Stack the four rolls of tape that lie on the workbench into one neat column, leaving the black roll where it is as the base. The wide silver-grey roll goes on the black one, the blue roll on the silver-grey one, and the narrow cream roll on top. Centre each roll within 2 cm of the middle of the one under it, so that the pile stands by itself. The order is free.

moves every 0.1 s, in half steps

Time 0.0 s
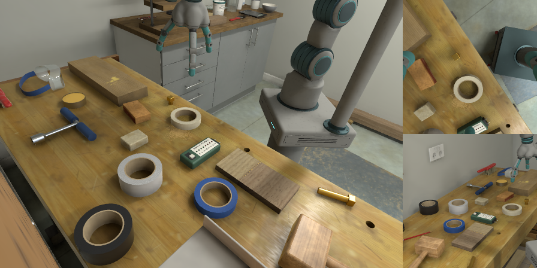C538 R495575464494599512595510469184t500394679i591553679m409553679e607490477

R503502501t500501500i499500500m501500500
R503504492499506503500t500512500i490494500m510494500
R504508477496514506500t500506502i492496503m508496503
R503514458492526507500t500503499i498498499m502498499
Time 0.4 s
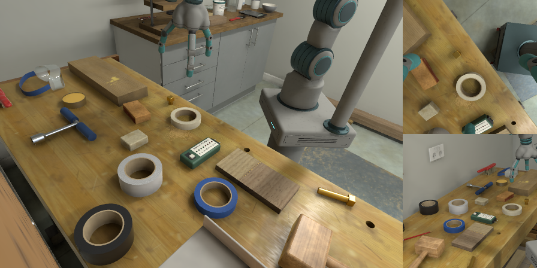C538 R495577460492599510592511462175t500402680i584549681m416549681e608490477

R502520439487540511500t500500499i498499499m501499499
R501524426484550515500i500500498m500500498
R502524422481554516500t500503500i498499499m503499499
R501526425478556515500t500504501i495497501m505497501
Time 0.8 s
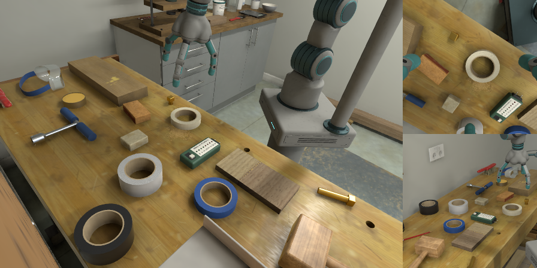C538 R494582444484599503569513428171t500404679i582548679m418548679e609490476

R499524427475558514500t500513502i483490503m517490503
R496520429475558512500t500504501i494496502m506496502
R495516431474556510500t500510501i487492501m513492501
R492516435471556509500t500494499i509506498m491506498
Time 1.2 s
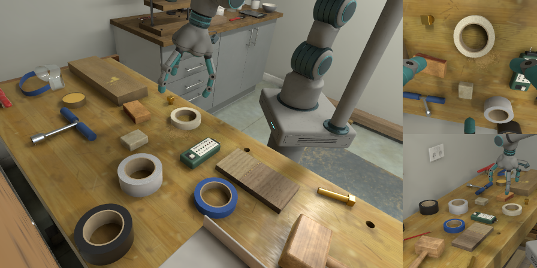C538 R492586428475597494530501404144t500414681i569540681m431540681e609490475

R490514435469556510500t500494498
R490514435469554508500
R489512438468554506500
R486510441467554504500
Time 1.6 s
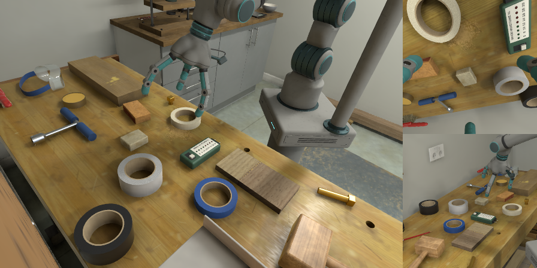C538 R489588413466593484487479403167t500407679i580547679m420547679e607491473

R484506444465554503500
R483506445464552501500
R481506447463550499500
R482506449461550498500
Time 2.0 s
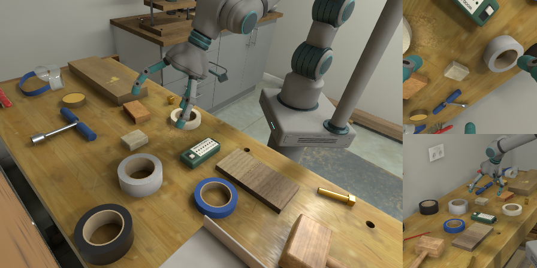C538 R484589400458587475451455425167t500406679i580547679m420547679e605492470

R483504451461550498500
R482504453460548496500
R480504454457548495500
R481504456457548493500
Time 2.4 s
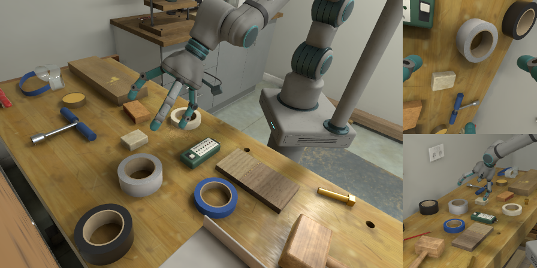C538 R479590389450580467427441465167t500406679i580547679m420547679e602494467

R481506458457546493500
R481508458454544492500
R484514459453542490500
R487516460458538491500
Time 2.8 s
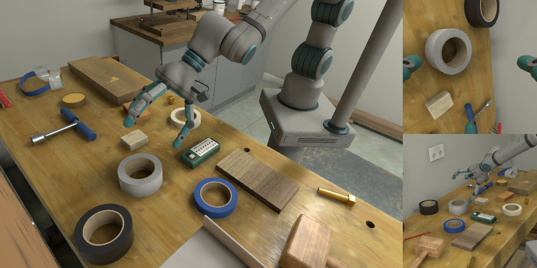C538 R474592380444572459419443512167t500406679i581547679m420547679e599496464

R490518463462532491500e474536478
R491520465465528492500
R491524465467524493500
R490528463471522492500
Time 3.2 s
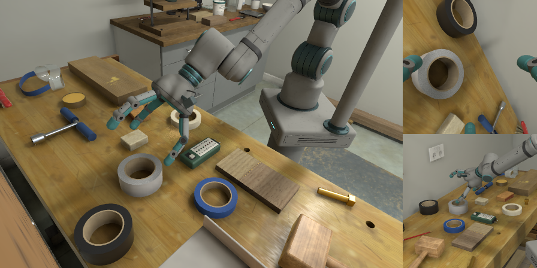C538 R470596371440565454420457542167t500406679i581547679m420547679e597505462

R493528466479516495500
R498524473489506500500
R500516483
R502508493
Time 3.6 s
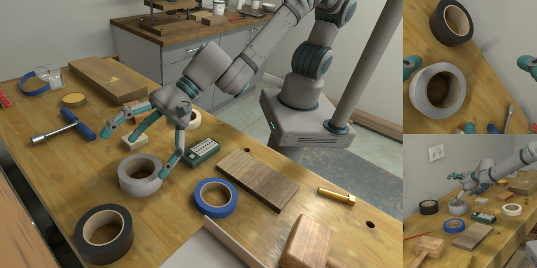C538 R469599366439563452422462549167t500406679i581547679m420547679e596515460

hold
hold
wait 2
R509504501
hold
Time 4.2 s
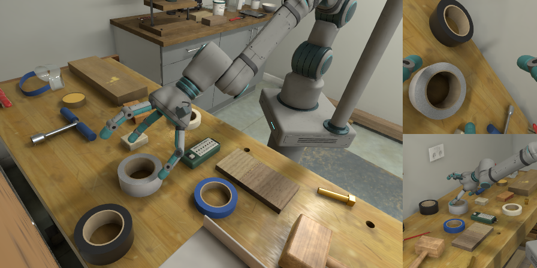C538 R469600366439563452422461549167t500406679i581547679m420547679e596515461

hold
hold
hold
R503514497t500509500i496497499m504497499
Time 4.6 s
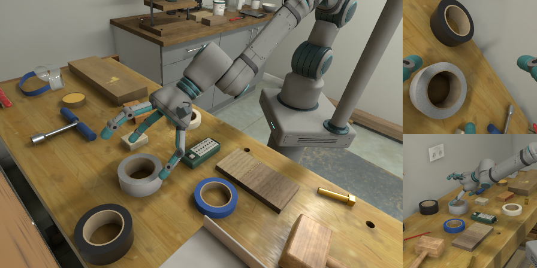C538 R469600366439563452422461549167t500407679i580547679m420547679e596515461

R502526493t500515500i491494499m509494499
R498540490i491494500m509494500
R495546487t500506500i489494500m511494500
R494546490t500502500i489494500m511494500
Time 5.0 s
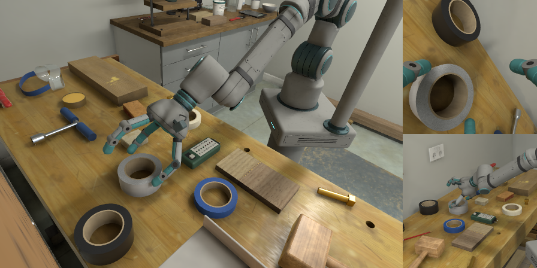C538 R467608364439563452422461549138t500421679i568539679m432539679e594522459

R495536493t500503500i490494500m510494500
R499524496t500505500i495497500m505497500
R501514497t500508500i497498500m500499500
Rt500499500i496497500m505497500
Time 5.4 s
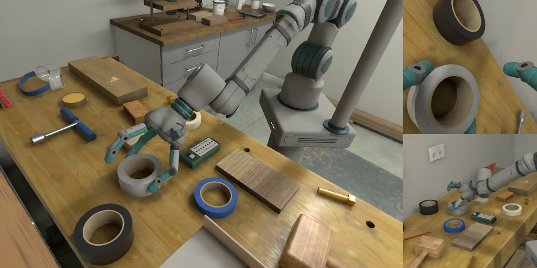C538 R466613363439563452422461549125t500426679i561535679m437537679e592527457

R504506499t500507500i485491499m516490499
R504504500t500515499i476486496m527484496
Rt500520499i476486495m527482495
Rt500519499m522481495
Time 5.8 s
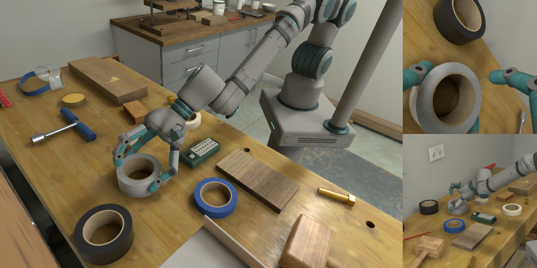C538 R466613363439563452422462549101t500425679i536521675m448539678e592527457

Rt500517500i499499501m512481498
Rt500513500i508505503m505482499
R504502500501500502500t500510500i511507503m502484499
Rt500508500i510506502m503487499
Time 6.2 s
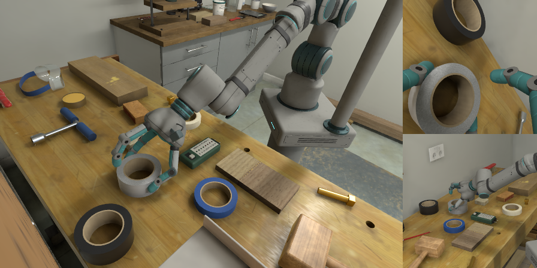C538 R466613363439563452422461549108t500426679i543525677m442536679e592528457

Rt500507500i508505501m505490499
Rt500506500i506504501m506491500
R504500500t500505500i505503501m506492500
R504494500t500504500m506493500
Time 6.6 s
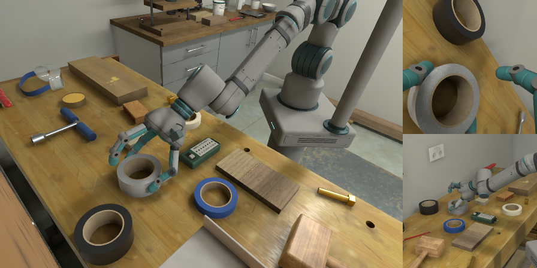C538 R466613363439563452422461549116t500425679i550529679m440536679e592528457

R506488500i503501500
R506474498m506494500
R505462496t500506501i500500499m507493500
R503450492t500507500i497499499m509491499e478446483
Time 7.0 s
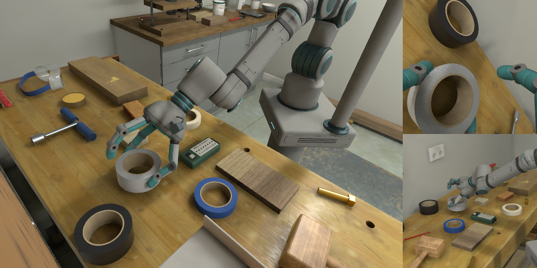C538 R466606362438562452422461549117t500424679i552530678m441536679e593523457

R504448488t500510500i495497500m511490499e477442479
R504462488t500509500m510490499
R505478490t500508500i499499500m508491499
R507492495t500506500i502501500m507491499
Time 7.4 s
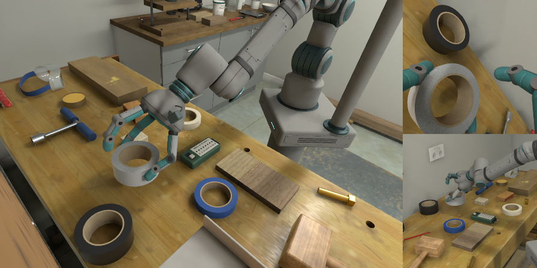C538 R465598360438562452422461549113t500425679i548527678m441536679e592515456

R507496497i503502500m506493499
Rt500505500i503502501m506493500
R506502500i503502501m505494500
R506502498t500505500
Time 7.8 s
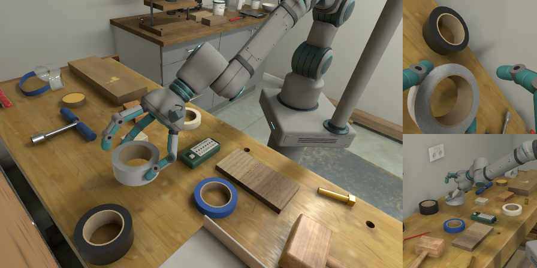C538 R465598360438563452422461549117t500425679i552530679m440536679e592515456

R502498489
R501492474500498500500t500507500i498499499m508492499
R496488452500496500500t500508500i497498499m510491499
R490488431500494500500i496498499
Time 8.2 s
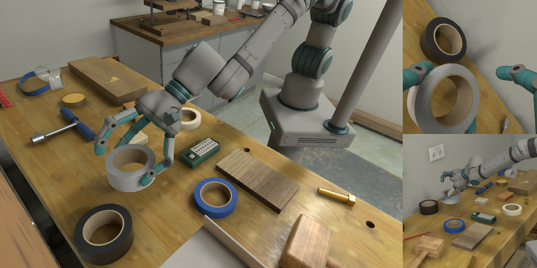C538 R463595351440563451421461547115t500425679i550529678m441536679e589514452

R486492415498492501500i499499500m508492499
R486494409497490503500t500507500i501501500m507492499e452534433
R485498413499490503500t500506500i502501501m506493500
R490502418499492503500t500505500i503502500
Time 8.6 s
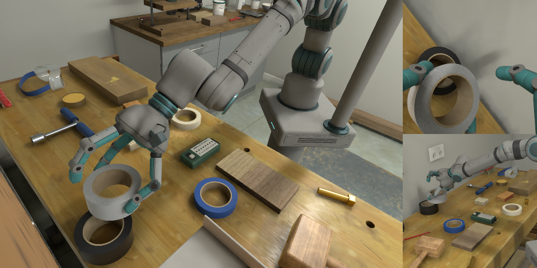C538 R459594332443562446418461542116t500425679i550529679m441536679e581518439

R490508431499494503500m505494500
R493514445498496501500i502501500
R496520463498498501500t500506500i499500500m507493499
R500524478t500508500i497498500m510491499
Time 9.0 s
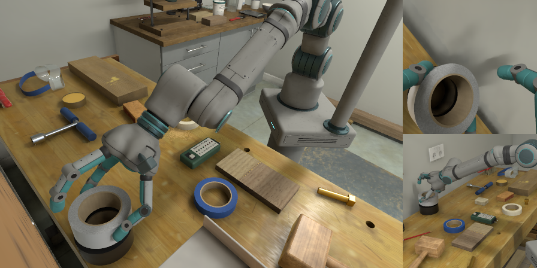C538 R456598321444561444417461540117t500424679i552530678m441536679e576525430

R503522490t500509500i495497500m511491499
R506516498m509491499
Rt500507500i500499500m507491500
Rt500506500i502501500m506492500
Rt500505500i503502500m506493500
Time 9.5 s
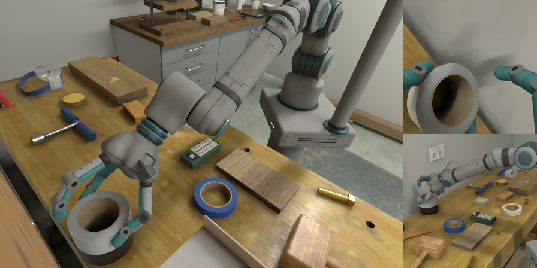C538 R456601320444561444417461540115t500425679i550528678m441536679e575527429

Ri503502500
R505504502t500504500m504495500
Rt500501500i499500500m501498500
R505502502t500499500i499499500m499501500
Rt500497500i501500500m497502500
Rt500495500i504502500m495502500
Rt500484500i523514500m485507500
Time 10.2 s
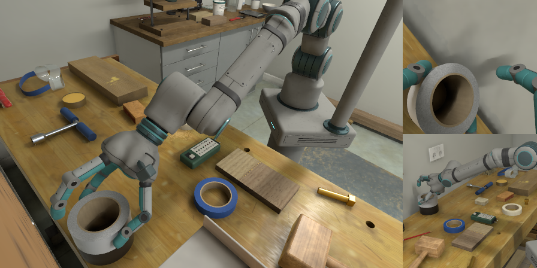C538 R456601320444561444417461540121t500421678i552529678m438538679e575527429

R507500502t500481501i529517501m480509500
R517496511t500490500i524514500
R530492521
R547488533500498500500
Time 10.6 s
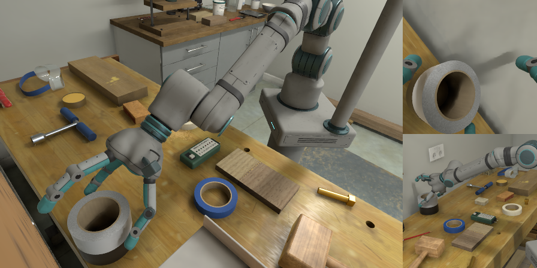C538 R458600322444561444417461540167t500406679i580546679m419547679e577525432

R564486544
R575486544500496500500
R581494542502494499500
R586500539504494499500
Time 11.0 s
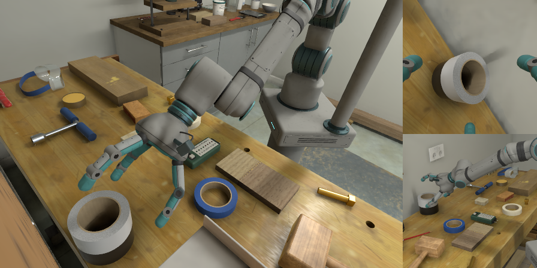C538 R473597332446561442416461537167t500406679i581547679m419547679e588517443

R592504537504494499500
R594506536502494499500
R596508538502494499500e539474545
R601510538502492499500e537468546
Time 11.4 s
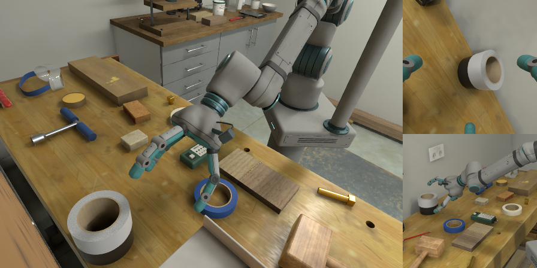C538 R492597340449562440414460533167t500406679i581547679m419547679e600514456

R599516539502492499500e535478544
R593522535502494499500
R585530531501494497500
R576534530501494497500e521500531
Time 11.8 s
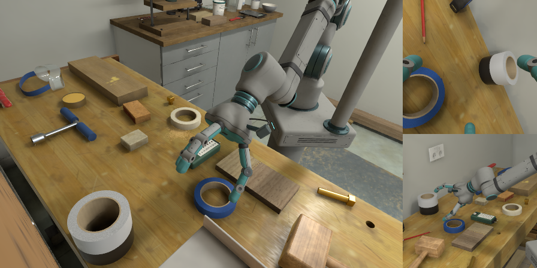C538 R511601348452563439413460528167t500406679i581547679m419547679e610515470

R563534523e512502521
R544528515502498499500e506508509
R524518508e499504496
R512510504e491494488
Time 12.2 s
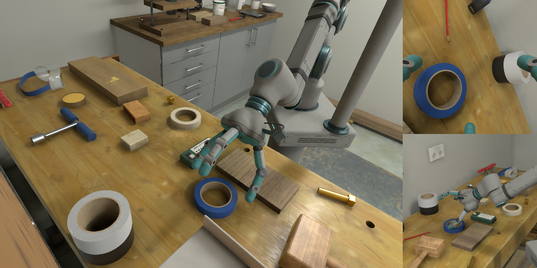C538 R520606352453563438412461526167t500406679i581547679m419547679e614519477

hold
hold
R502504499t500502500
R500510496t500513500i490494500m510494500
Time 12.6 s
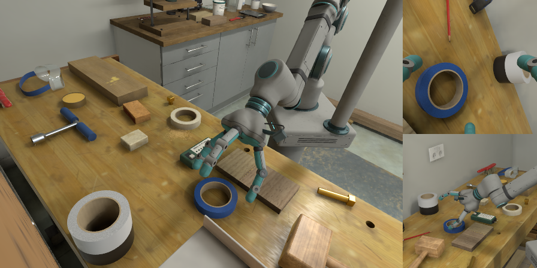C538 R520606352453564439412461526167t500407679i581547679m419547679e614519477

R499520492
R497530488i491495500m509494500
R494538485497502499500t500504500i491495500m509495500
R493534488t500503500i490494500m510494500
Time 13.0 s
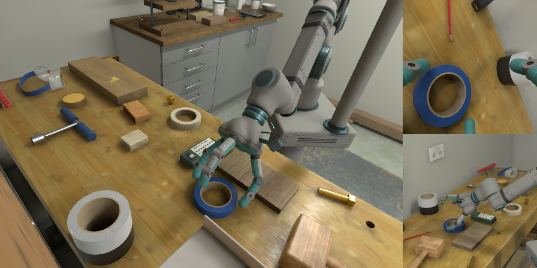C538 R518612349454564439412462527141t500420679i569540679m430540679e612524474

R494528491t500504500i490494500m510495500
R498518494t500507500i496498500m504498500
R501514497t500508500i496498500m504498500
R506522504502500499500t500509500m503498500
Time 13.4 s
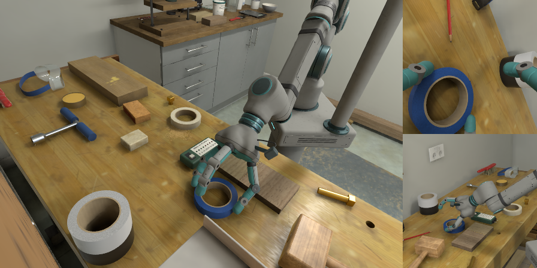C538 R517617348454564439412462527124t500426679i561535679m439536679e611527471

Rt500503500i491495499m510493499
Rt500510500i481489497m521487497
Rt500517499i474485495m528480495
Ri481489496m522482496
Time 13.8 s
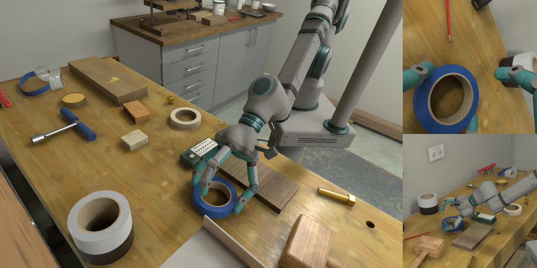C538 R517618348454565439411462527105t500427679i543525677m447537678e611527471

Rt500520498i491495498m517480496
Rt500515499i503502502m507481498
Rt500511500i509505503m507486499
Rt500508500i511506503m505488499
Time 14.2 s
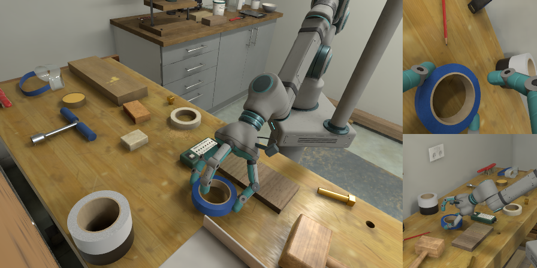C538 R517618348454565439411462527101t500428679i538522677m447538679e611526471

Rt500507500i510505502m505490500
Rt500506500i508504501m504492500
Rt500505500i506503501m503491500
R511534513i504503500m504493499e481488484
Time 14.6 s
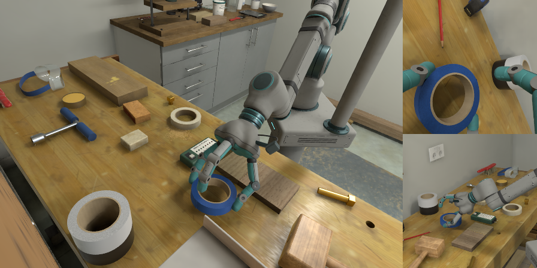C538 R517615347454564438412462527110t500427679i549528678m445538679e611526471

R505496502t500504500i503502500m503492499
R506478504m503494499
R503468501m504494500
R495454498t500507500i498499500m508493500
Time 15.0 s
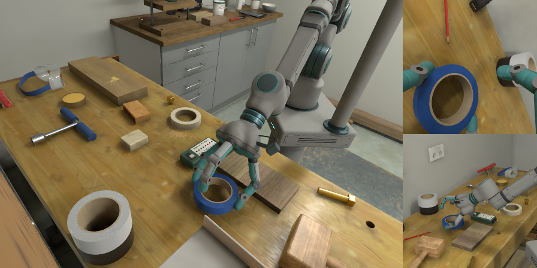C538 R517611347453563438412462527114t500427679i551530678m443537679e610521472

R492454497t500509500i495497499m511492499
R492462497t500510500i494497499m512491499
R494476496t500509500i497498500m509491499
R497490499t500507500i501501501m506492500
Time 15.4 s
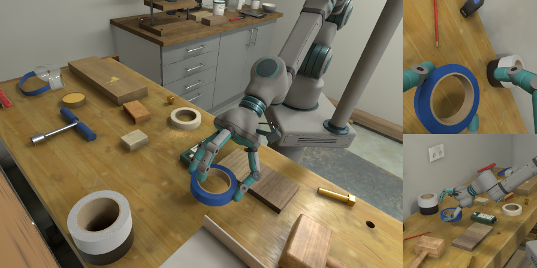C538 R515602346454564438412462527108t500428679i546527678m446538679e609512470

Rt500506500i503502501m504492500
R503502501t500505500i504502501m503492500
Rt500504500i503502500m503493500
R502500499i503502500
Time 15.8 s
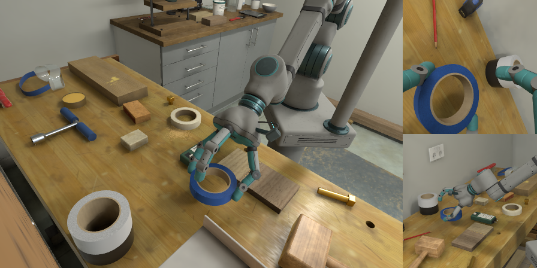C538 R515602346454564438412462527112t500427679i550529679m445537679e609511470

R492496495t500503500m503494500
R479490489t500505500i500500499m505494499
R460478481499502503500t500508500i496498499m509492499
R447472474499504503500t500512500i492495499m513490498
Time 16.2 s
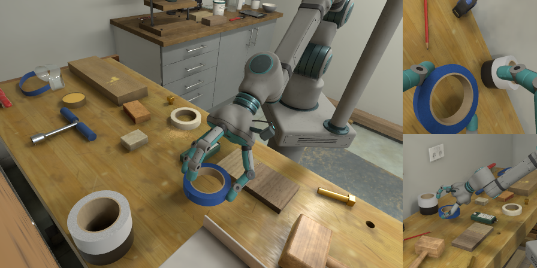C538 R509599344453563439412461528112t500427679i550529678m445537679e606509466

R442470471498506501500t500511500i494496500m512491499
R444474472500506500500t500509500i499499500m508491499
R447474474499504503500t500506500i503502501m505491500
R453478478499504503500t500505500i505503501m503491500
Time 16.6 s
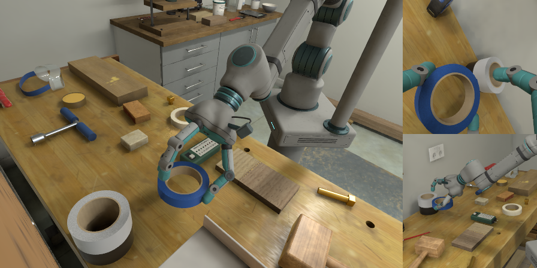C538 R496593337450563440413461531108t500428679i546527678m447539679e597503456

R456480481499504503500m503492500
R458486480498504501500t500504500i503502500m503493500
R462490480498504501500t500504500i503502500
R471494486501504502500m503493499
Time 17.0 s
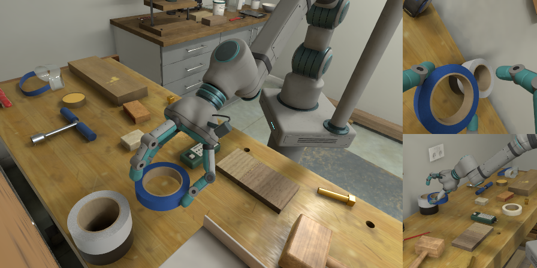C538 R485589333449562441414461534113t500427679i551529679m445538679e591501449

R479498491t500506500i499500500m506493499
R484502491t500509499i495497499m510492498
R484502491498502501500t500511499i492495498m513490498
R484500491t500510500i495497499m511490499
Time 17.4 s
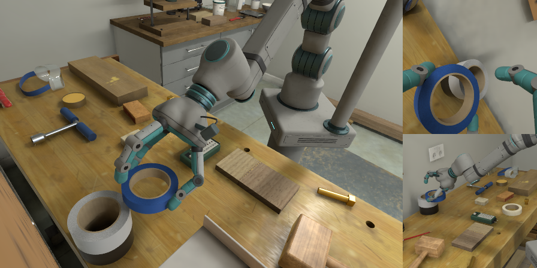C538 R480588330447562442415461535109t500428679i547527678m446538679e587500445

R486502492t500507500i500500501m507490499e482510471
R486504492500502500500t500506500i504502501m505491500e485516467
R487504490t500505500i505503501m503492500e486520465
R475502484501502502500t500504500m502492500e478530459
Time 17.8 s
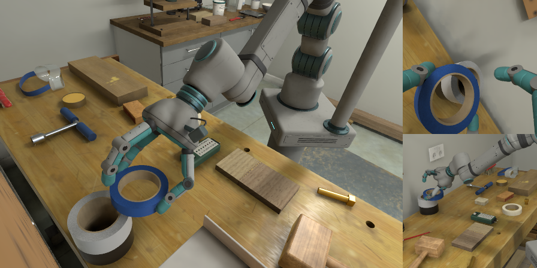C538 R475587328447562442415461536110t500428679i548528678m446538679e585501441

R456504476500504500500i503502500m503493500e466542451
R449508473500504500500t500504500i502501500m503494500
R448512471498504501500t500504500i502501500
R455518477t500505500i501500500m505494500
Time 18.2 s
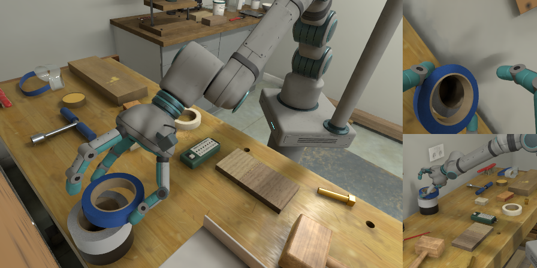C538 R463588322446561443416461538113t500427679i551530679m444537679e579509433

R468522485501502502500t500507500i498499500m508493499
R484526491t500508500i495497499m510492499
R496524495
R504516499t500507500i499500500m507493499
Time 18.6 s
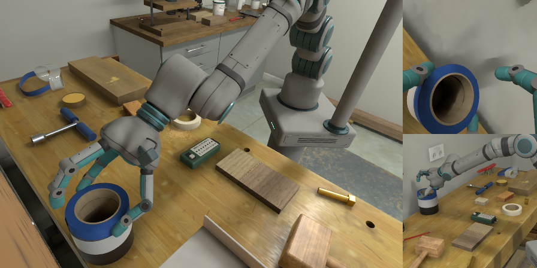C538 R457593320445561443416461539110t500427679i548527678m446538679e575515429

R507510502t500506500i502501501m505493500
Rt500505500i503502501m503493500
Rt500504500i503502500
Rm503493500
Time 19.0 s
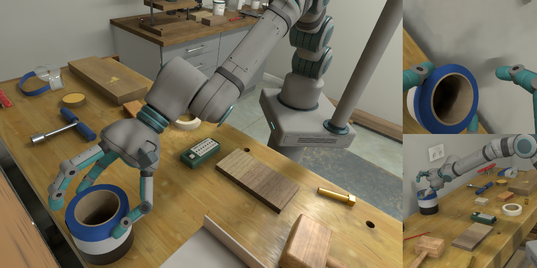C538 R457594320445561443417461539112t500427679i550529679m445538679e575515429

Rt500503500m502496500
R507504502t500501500i499499500m501499500
R507502502t500499500i500500501m499501500
Rt500496500i502501500m497502500
Rt500493500i507504500m493503500
Rt500482500i523513500m481507500
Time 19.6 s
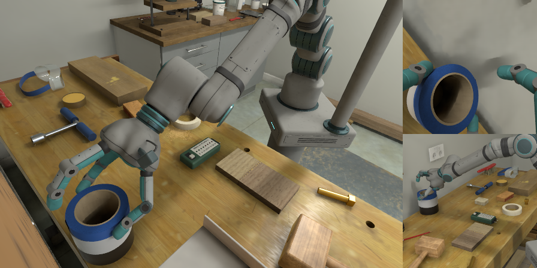C538 R457594320445561443417461539120t500423679i553531679m442540679e575515429

R510502503t500481500i528516500m477508499
R520498512t500489500
R528494523m492502499
R533492534500502500500m497500500
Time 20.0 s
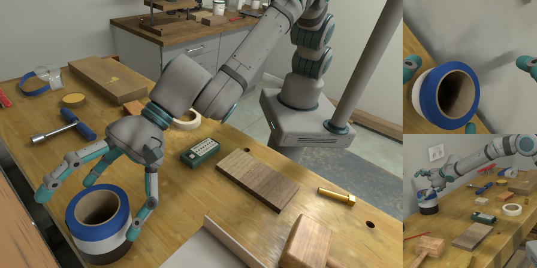C538 R460593322445561443417461539167t500406679i580546679m420547679e577512431

R535496540
R537496539501504502500
R534498538
R529502536498504501500e505492528
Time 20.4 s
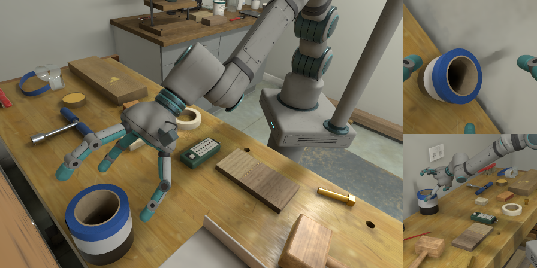C538 R465590331444562445417461540168t500406679i581547679m419547679e581505438

R527510537498504501500e504502526
R525510537501504502500e506508526
R526512539501504502500
R524514540500504500500
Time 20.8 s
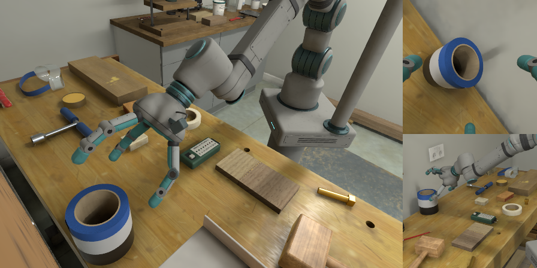C538 R468589338442561446419460543168t500406679i581547679m419547679e585505446

R523514547500506500500
R523514558502506499500
R523512564501508497500
R525510570499510498500
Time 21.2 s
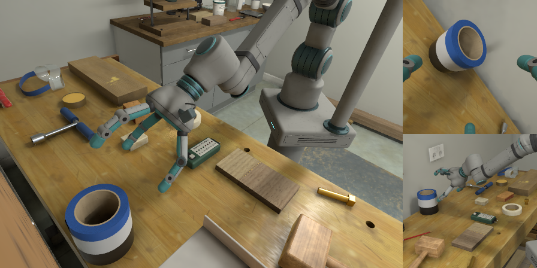C538 R472590350440562449421461547168t500406679i581547679m419547679e592506454

R527512573500510500500
R527512580502510499500
R530512587502512499500
R529510592502514499500
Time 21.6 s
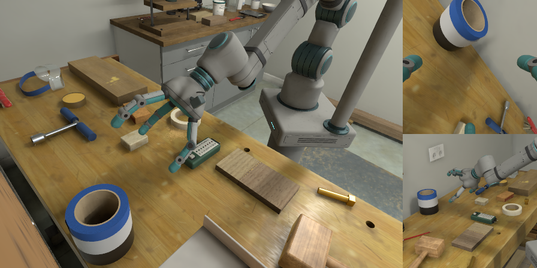C538 R477592368436562454425461553168t500406679i581547679m419547679e602508466

R531512595503514497500e529490536
R532512597501516497500e531488535
R532512597502516499500e535492534
R532512597504514499500e536494531
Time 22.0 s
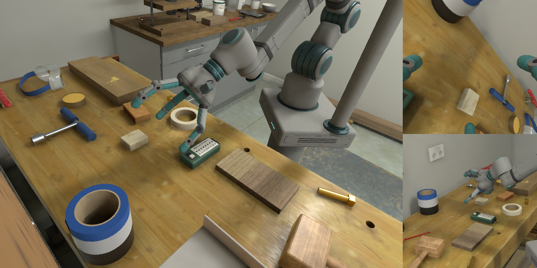C538 R483594390432563462431461561168t500406679i581547679m419547679e614508478

R532510597503514497500e535494529
R532512597501514497500e535494525
R532512597502514499500
R532516597504514499500
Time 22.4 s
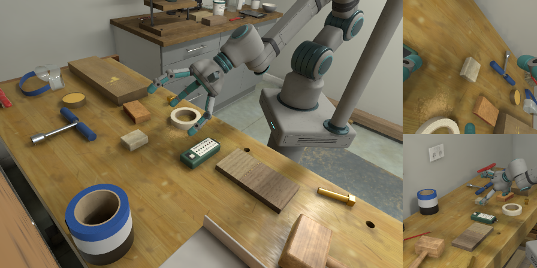C538 R489596412429564469437462567168t500406679i581547679m419547679e627509488

R531522595501512497500
R529528592501510497500
R525532580502508499500
R522534567502506499500
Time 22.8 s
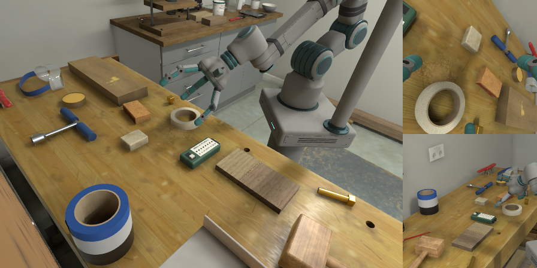C538 R495602432428564475441462571168t500406679i581547679m419547679e639513492

R517528545
R512518525
R507508512
hold
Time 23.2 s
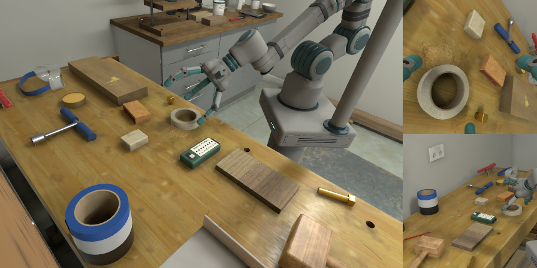C538 R497606439428565476442462572168t500406679i581547679m419547679e643516492

hold
R497510499t500504500i498499500m502499500
R493520498t500514500i490494500m510494500
R489528498i490494500m510494500
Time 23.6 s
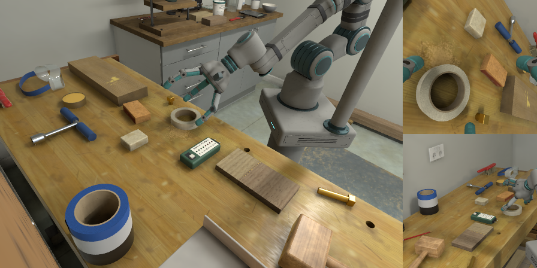C538 R496608439428565476442462572159t500412679i578545679m422545679e642517492

R486536497t500508500i490494500m510494500
R488534496t500503500i490494500m510494500
R492526497t500503500i489494500m511494500
R497518497t500505500i490495500m510494500
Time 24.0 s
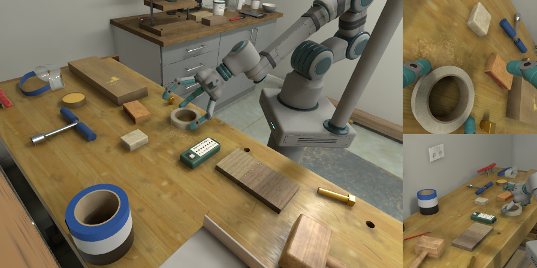C538 R492615438428565476442462572132t500421679i564537679m436537679e639523490

R499512498t500507500i496497500m504497500
R502504499t500509500i497498500m499500500
Rt500499500i496497500m505497500
Rt500506500i485491498m517490498
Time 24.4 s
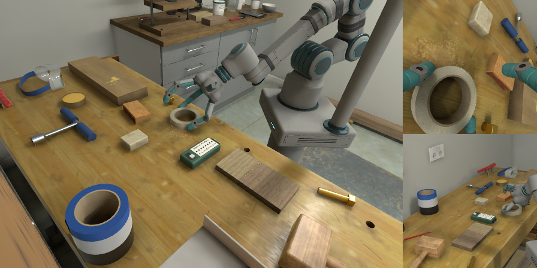C538 R492617438428565476442462572121t500427679i558533679m439536679e638525489

Rt500514499i476486495m528483495
Rt500521499i476486495m527483495
R503502501t500520499m520480496
Rt500517499i499500501m509480498
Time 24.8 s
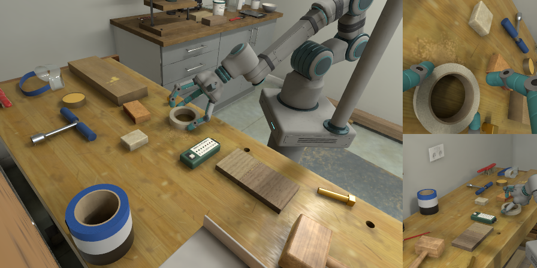C538 R492617438428565476442462572095t500427679i533519674m452538678e638525489

Rt500513499i508505503m503481499
Rt500510499i512507503m501483499
Rt500508500i510506502m502486499
R504500499t500507500i508505501m504489499
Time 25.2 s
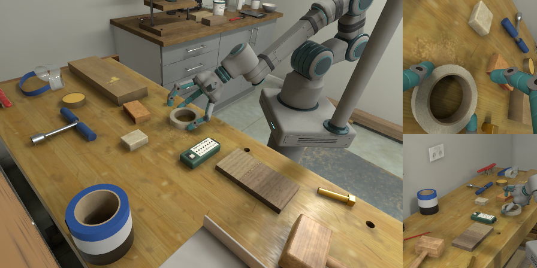C538 R492617438428565476442462572106t500426678i543525677m444535679e638525489

Rt500506500i506504501m505491499
R504494500t500505500i505503501m505492500
R504486500m505493500
R504474499t500504501i503501501
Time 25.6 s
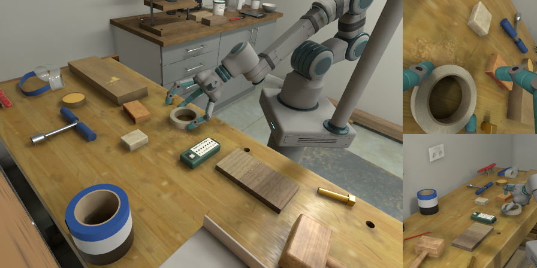C538 R492615438428565476442462572113t500426678i549529678m442535679e638524489

R503462497t500505500i501500500
R499450492t500507500i498499500m508491499
R499448487t500511500i494497499m511489499
R499460487t500512500i492496499m513488498
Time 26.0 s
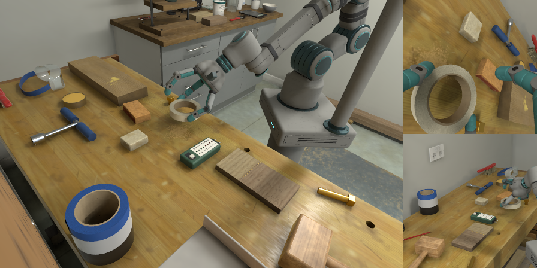C538 R491605437428565476442462572111t500426679i548528678m443535679e638515490

R500476489t500510500i496498499m511489498e467462483
R500490496t500508500i501500500m508489499
R502496499t500506500i504502500m506490499
Ri505503501m505491500
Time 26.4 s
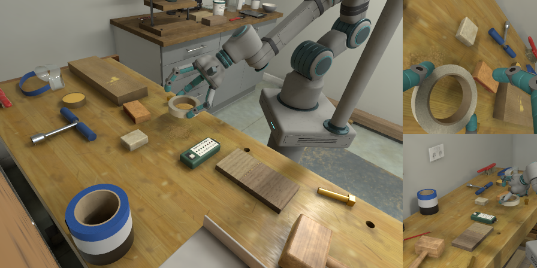C538 R491602435428565476442462572109t500426679i545526678m444536679e636511489

Rt500505500i504503501m504492500
R504502499t500504500i504502501m504493500
R499498487
R495492470500498500500t500506500i500499500m507492499
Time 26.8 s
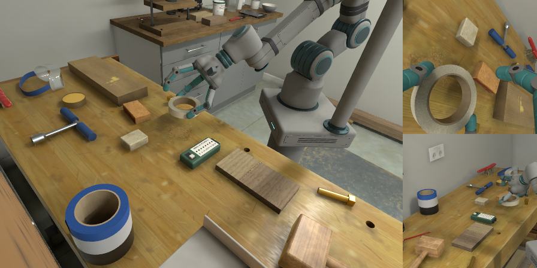C538 R490602434428565476442462572113t500426679i550529679m443535679e636511489

R488486447500494500500t500509500i495497499m510490498
R481482428500492500500t500511500i494497499m511489498
R478480416501490502500t500510500
R477478408499488503500t500508500i500501500m507490499
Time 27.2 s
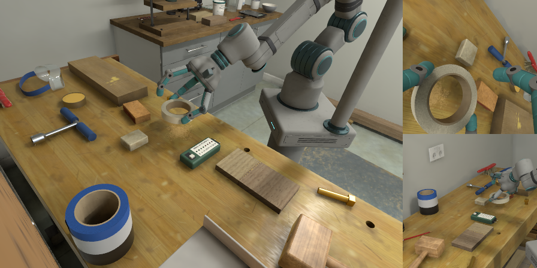C538 R486598419429565473438461568108t500426679i545526678m444535679e626508486

R474476407498488501500t500507500i503502500m505491499
R475476409498488501500t500506500i504502500m505492499
R477478408498486501500t500505500i504502501m504493500
R476478406499486503500
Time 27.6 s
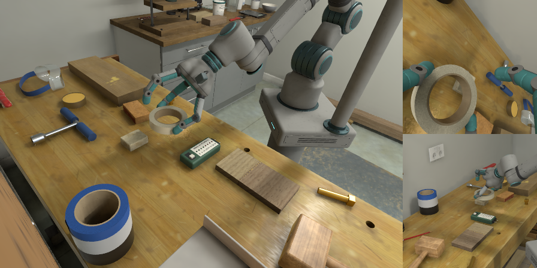C538 R480592398432565466432462563112t500426679i548528678m443535679e614504478

R474478407499486503500
R475478409498484501500t500506500i499499499m507491499
R477478408498484501500t500508500i497498499m509490499
R477478408499486503500i496498499m510490499e436492435
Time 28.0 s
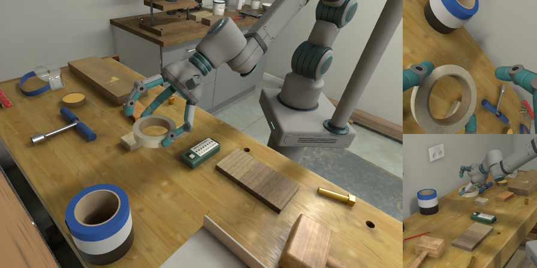C538 R473587377436564458426461555112t500426679i548528678m443535679e602500467

R477480408498486501500i498499500m509490499e439502432
R479480407498486501500t500507500i500500501m507491499e440508429
R480482405499486503500t500506500i502501500m506492499e443516430
R480486409499488503500t500505500i503502500m505493499e444522429
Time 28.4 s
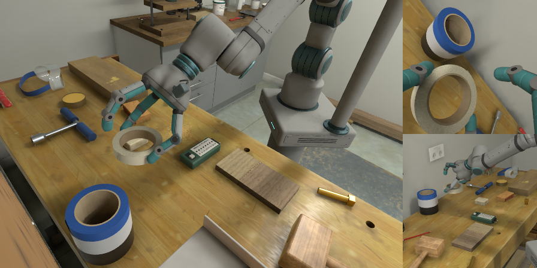C538 R467582356440563451421461547111t500426679i547527678m443535679e592502455

R478490410498488501500i503502500
R476494406500488500500t500504500m505494499
R480498409501490502500t500507500i499499500m507492499
R480500416499494503500t500509500i496498500m509490499
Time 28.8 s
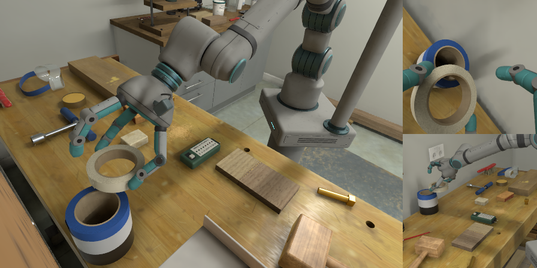C538 R461581335444563446417461540113t500426679i550529678m443535679e583508441

R481506428498496501500t500510500i495497499m510489499
R487512440t500509500i497498499m509490499
R492520458t500507500i501500500m507491499
R496526474t500506500i503502501m506492500
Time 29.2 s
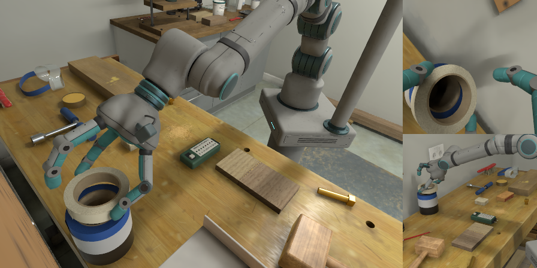C538 R457583321445563445416461539109t500426679i546526678m443535679e577516431

R499524487t500505500i504502501m505493500
R503518497i503502501
Rt500504500i503502500m505494500
Rt500504500
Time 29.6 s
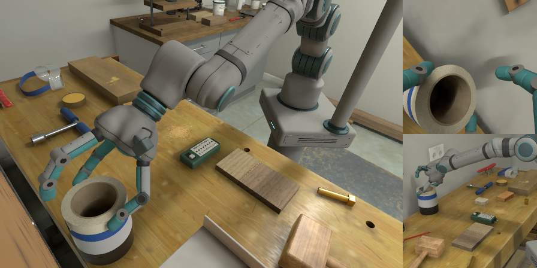C538 R456587319445562444416461539113t500426679i550529679m443536679e576518429

Rt500505500i500500499m506492499
R503506503501500502500t500507500i496498499m508490499
Rt500509500i494497499m511488498
Rm510489499
Rt500506500i499499500m507491499
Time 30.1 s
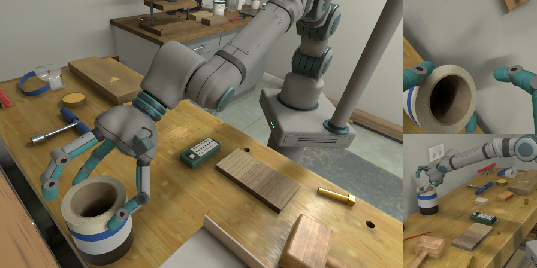C538 R456587319445562444416461539109t500426679i546527678m443535679e576518430

Rt500502500i502501500m502497500
Rt500499500i503502500m499500500
R505504502t500497500i505503500m497501500
Rt500495500i506503500m495502500
Rt500485500i523513501m485507500
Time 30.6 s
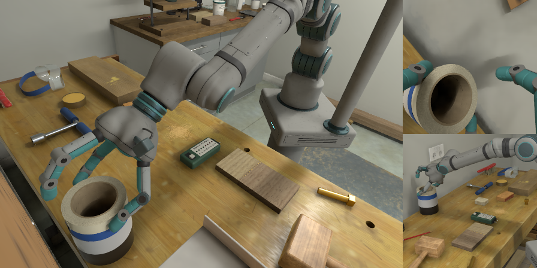C538 R456587319445562444416461539117t500423679i550529678m441537679e576518430

Rt500479500i530517501m478511500
R508494505t500490500i525514500
R516488513t500496500m490504499
R528472523
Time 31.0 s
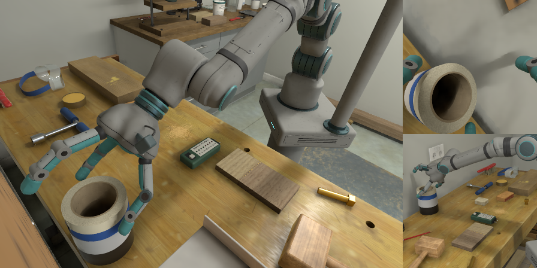C538 R457586321445562444417461539166t500407679i579546679m420547679e577517431

R538460532i502501500m499500500
R544446541
R548446546
R546448540
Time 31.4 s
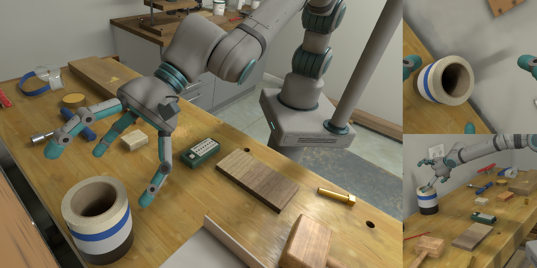C538 R466575329445562444417461539169t500406679i581547679m419547679e585507441

R539458534
R529472525
R521482515
R511494506
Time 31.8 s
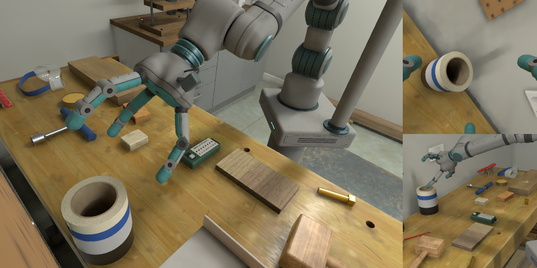C538 R472568335445562444417461539169t500406679i581547679m419547679e591501447

hold
R504502500
hold
hold
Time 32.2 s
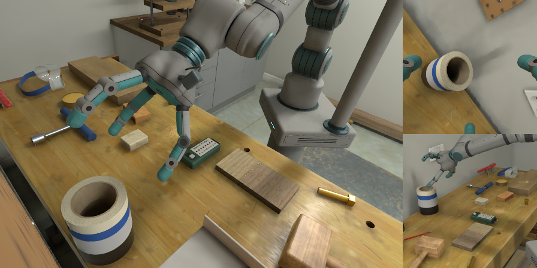C538 R472567335445562444417461539169t500406679i581547679m419547679e591501447

hold
hold
hold
hold
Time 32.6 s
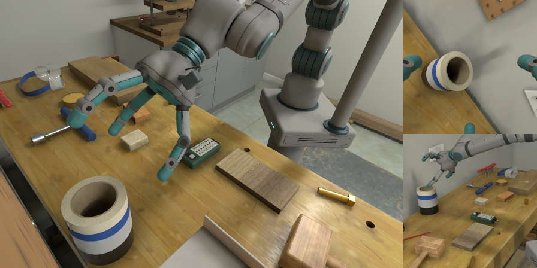C538 R472567335445562444417461539169t500406679i581547679m419547679e591501447

done
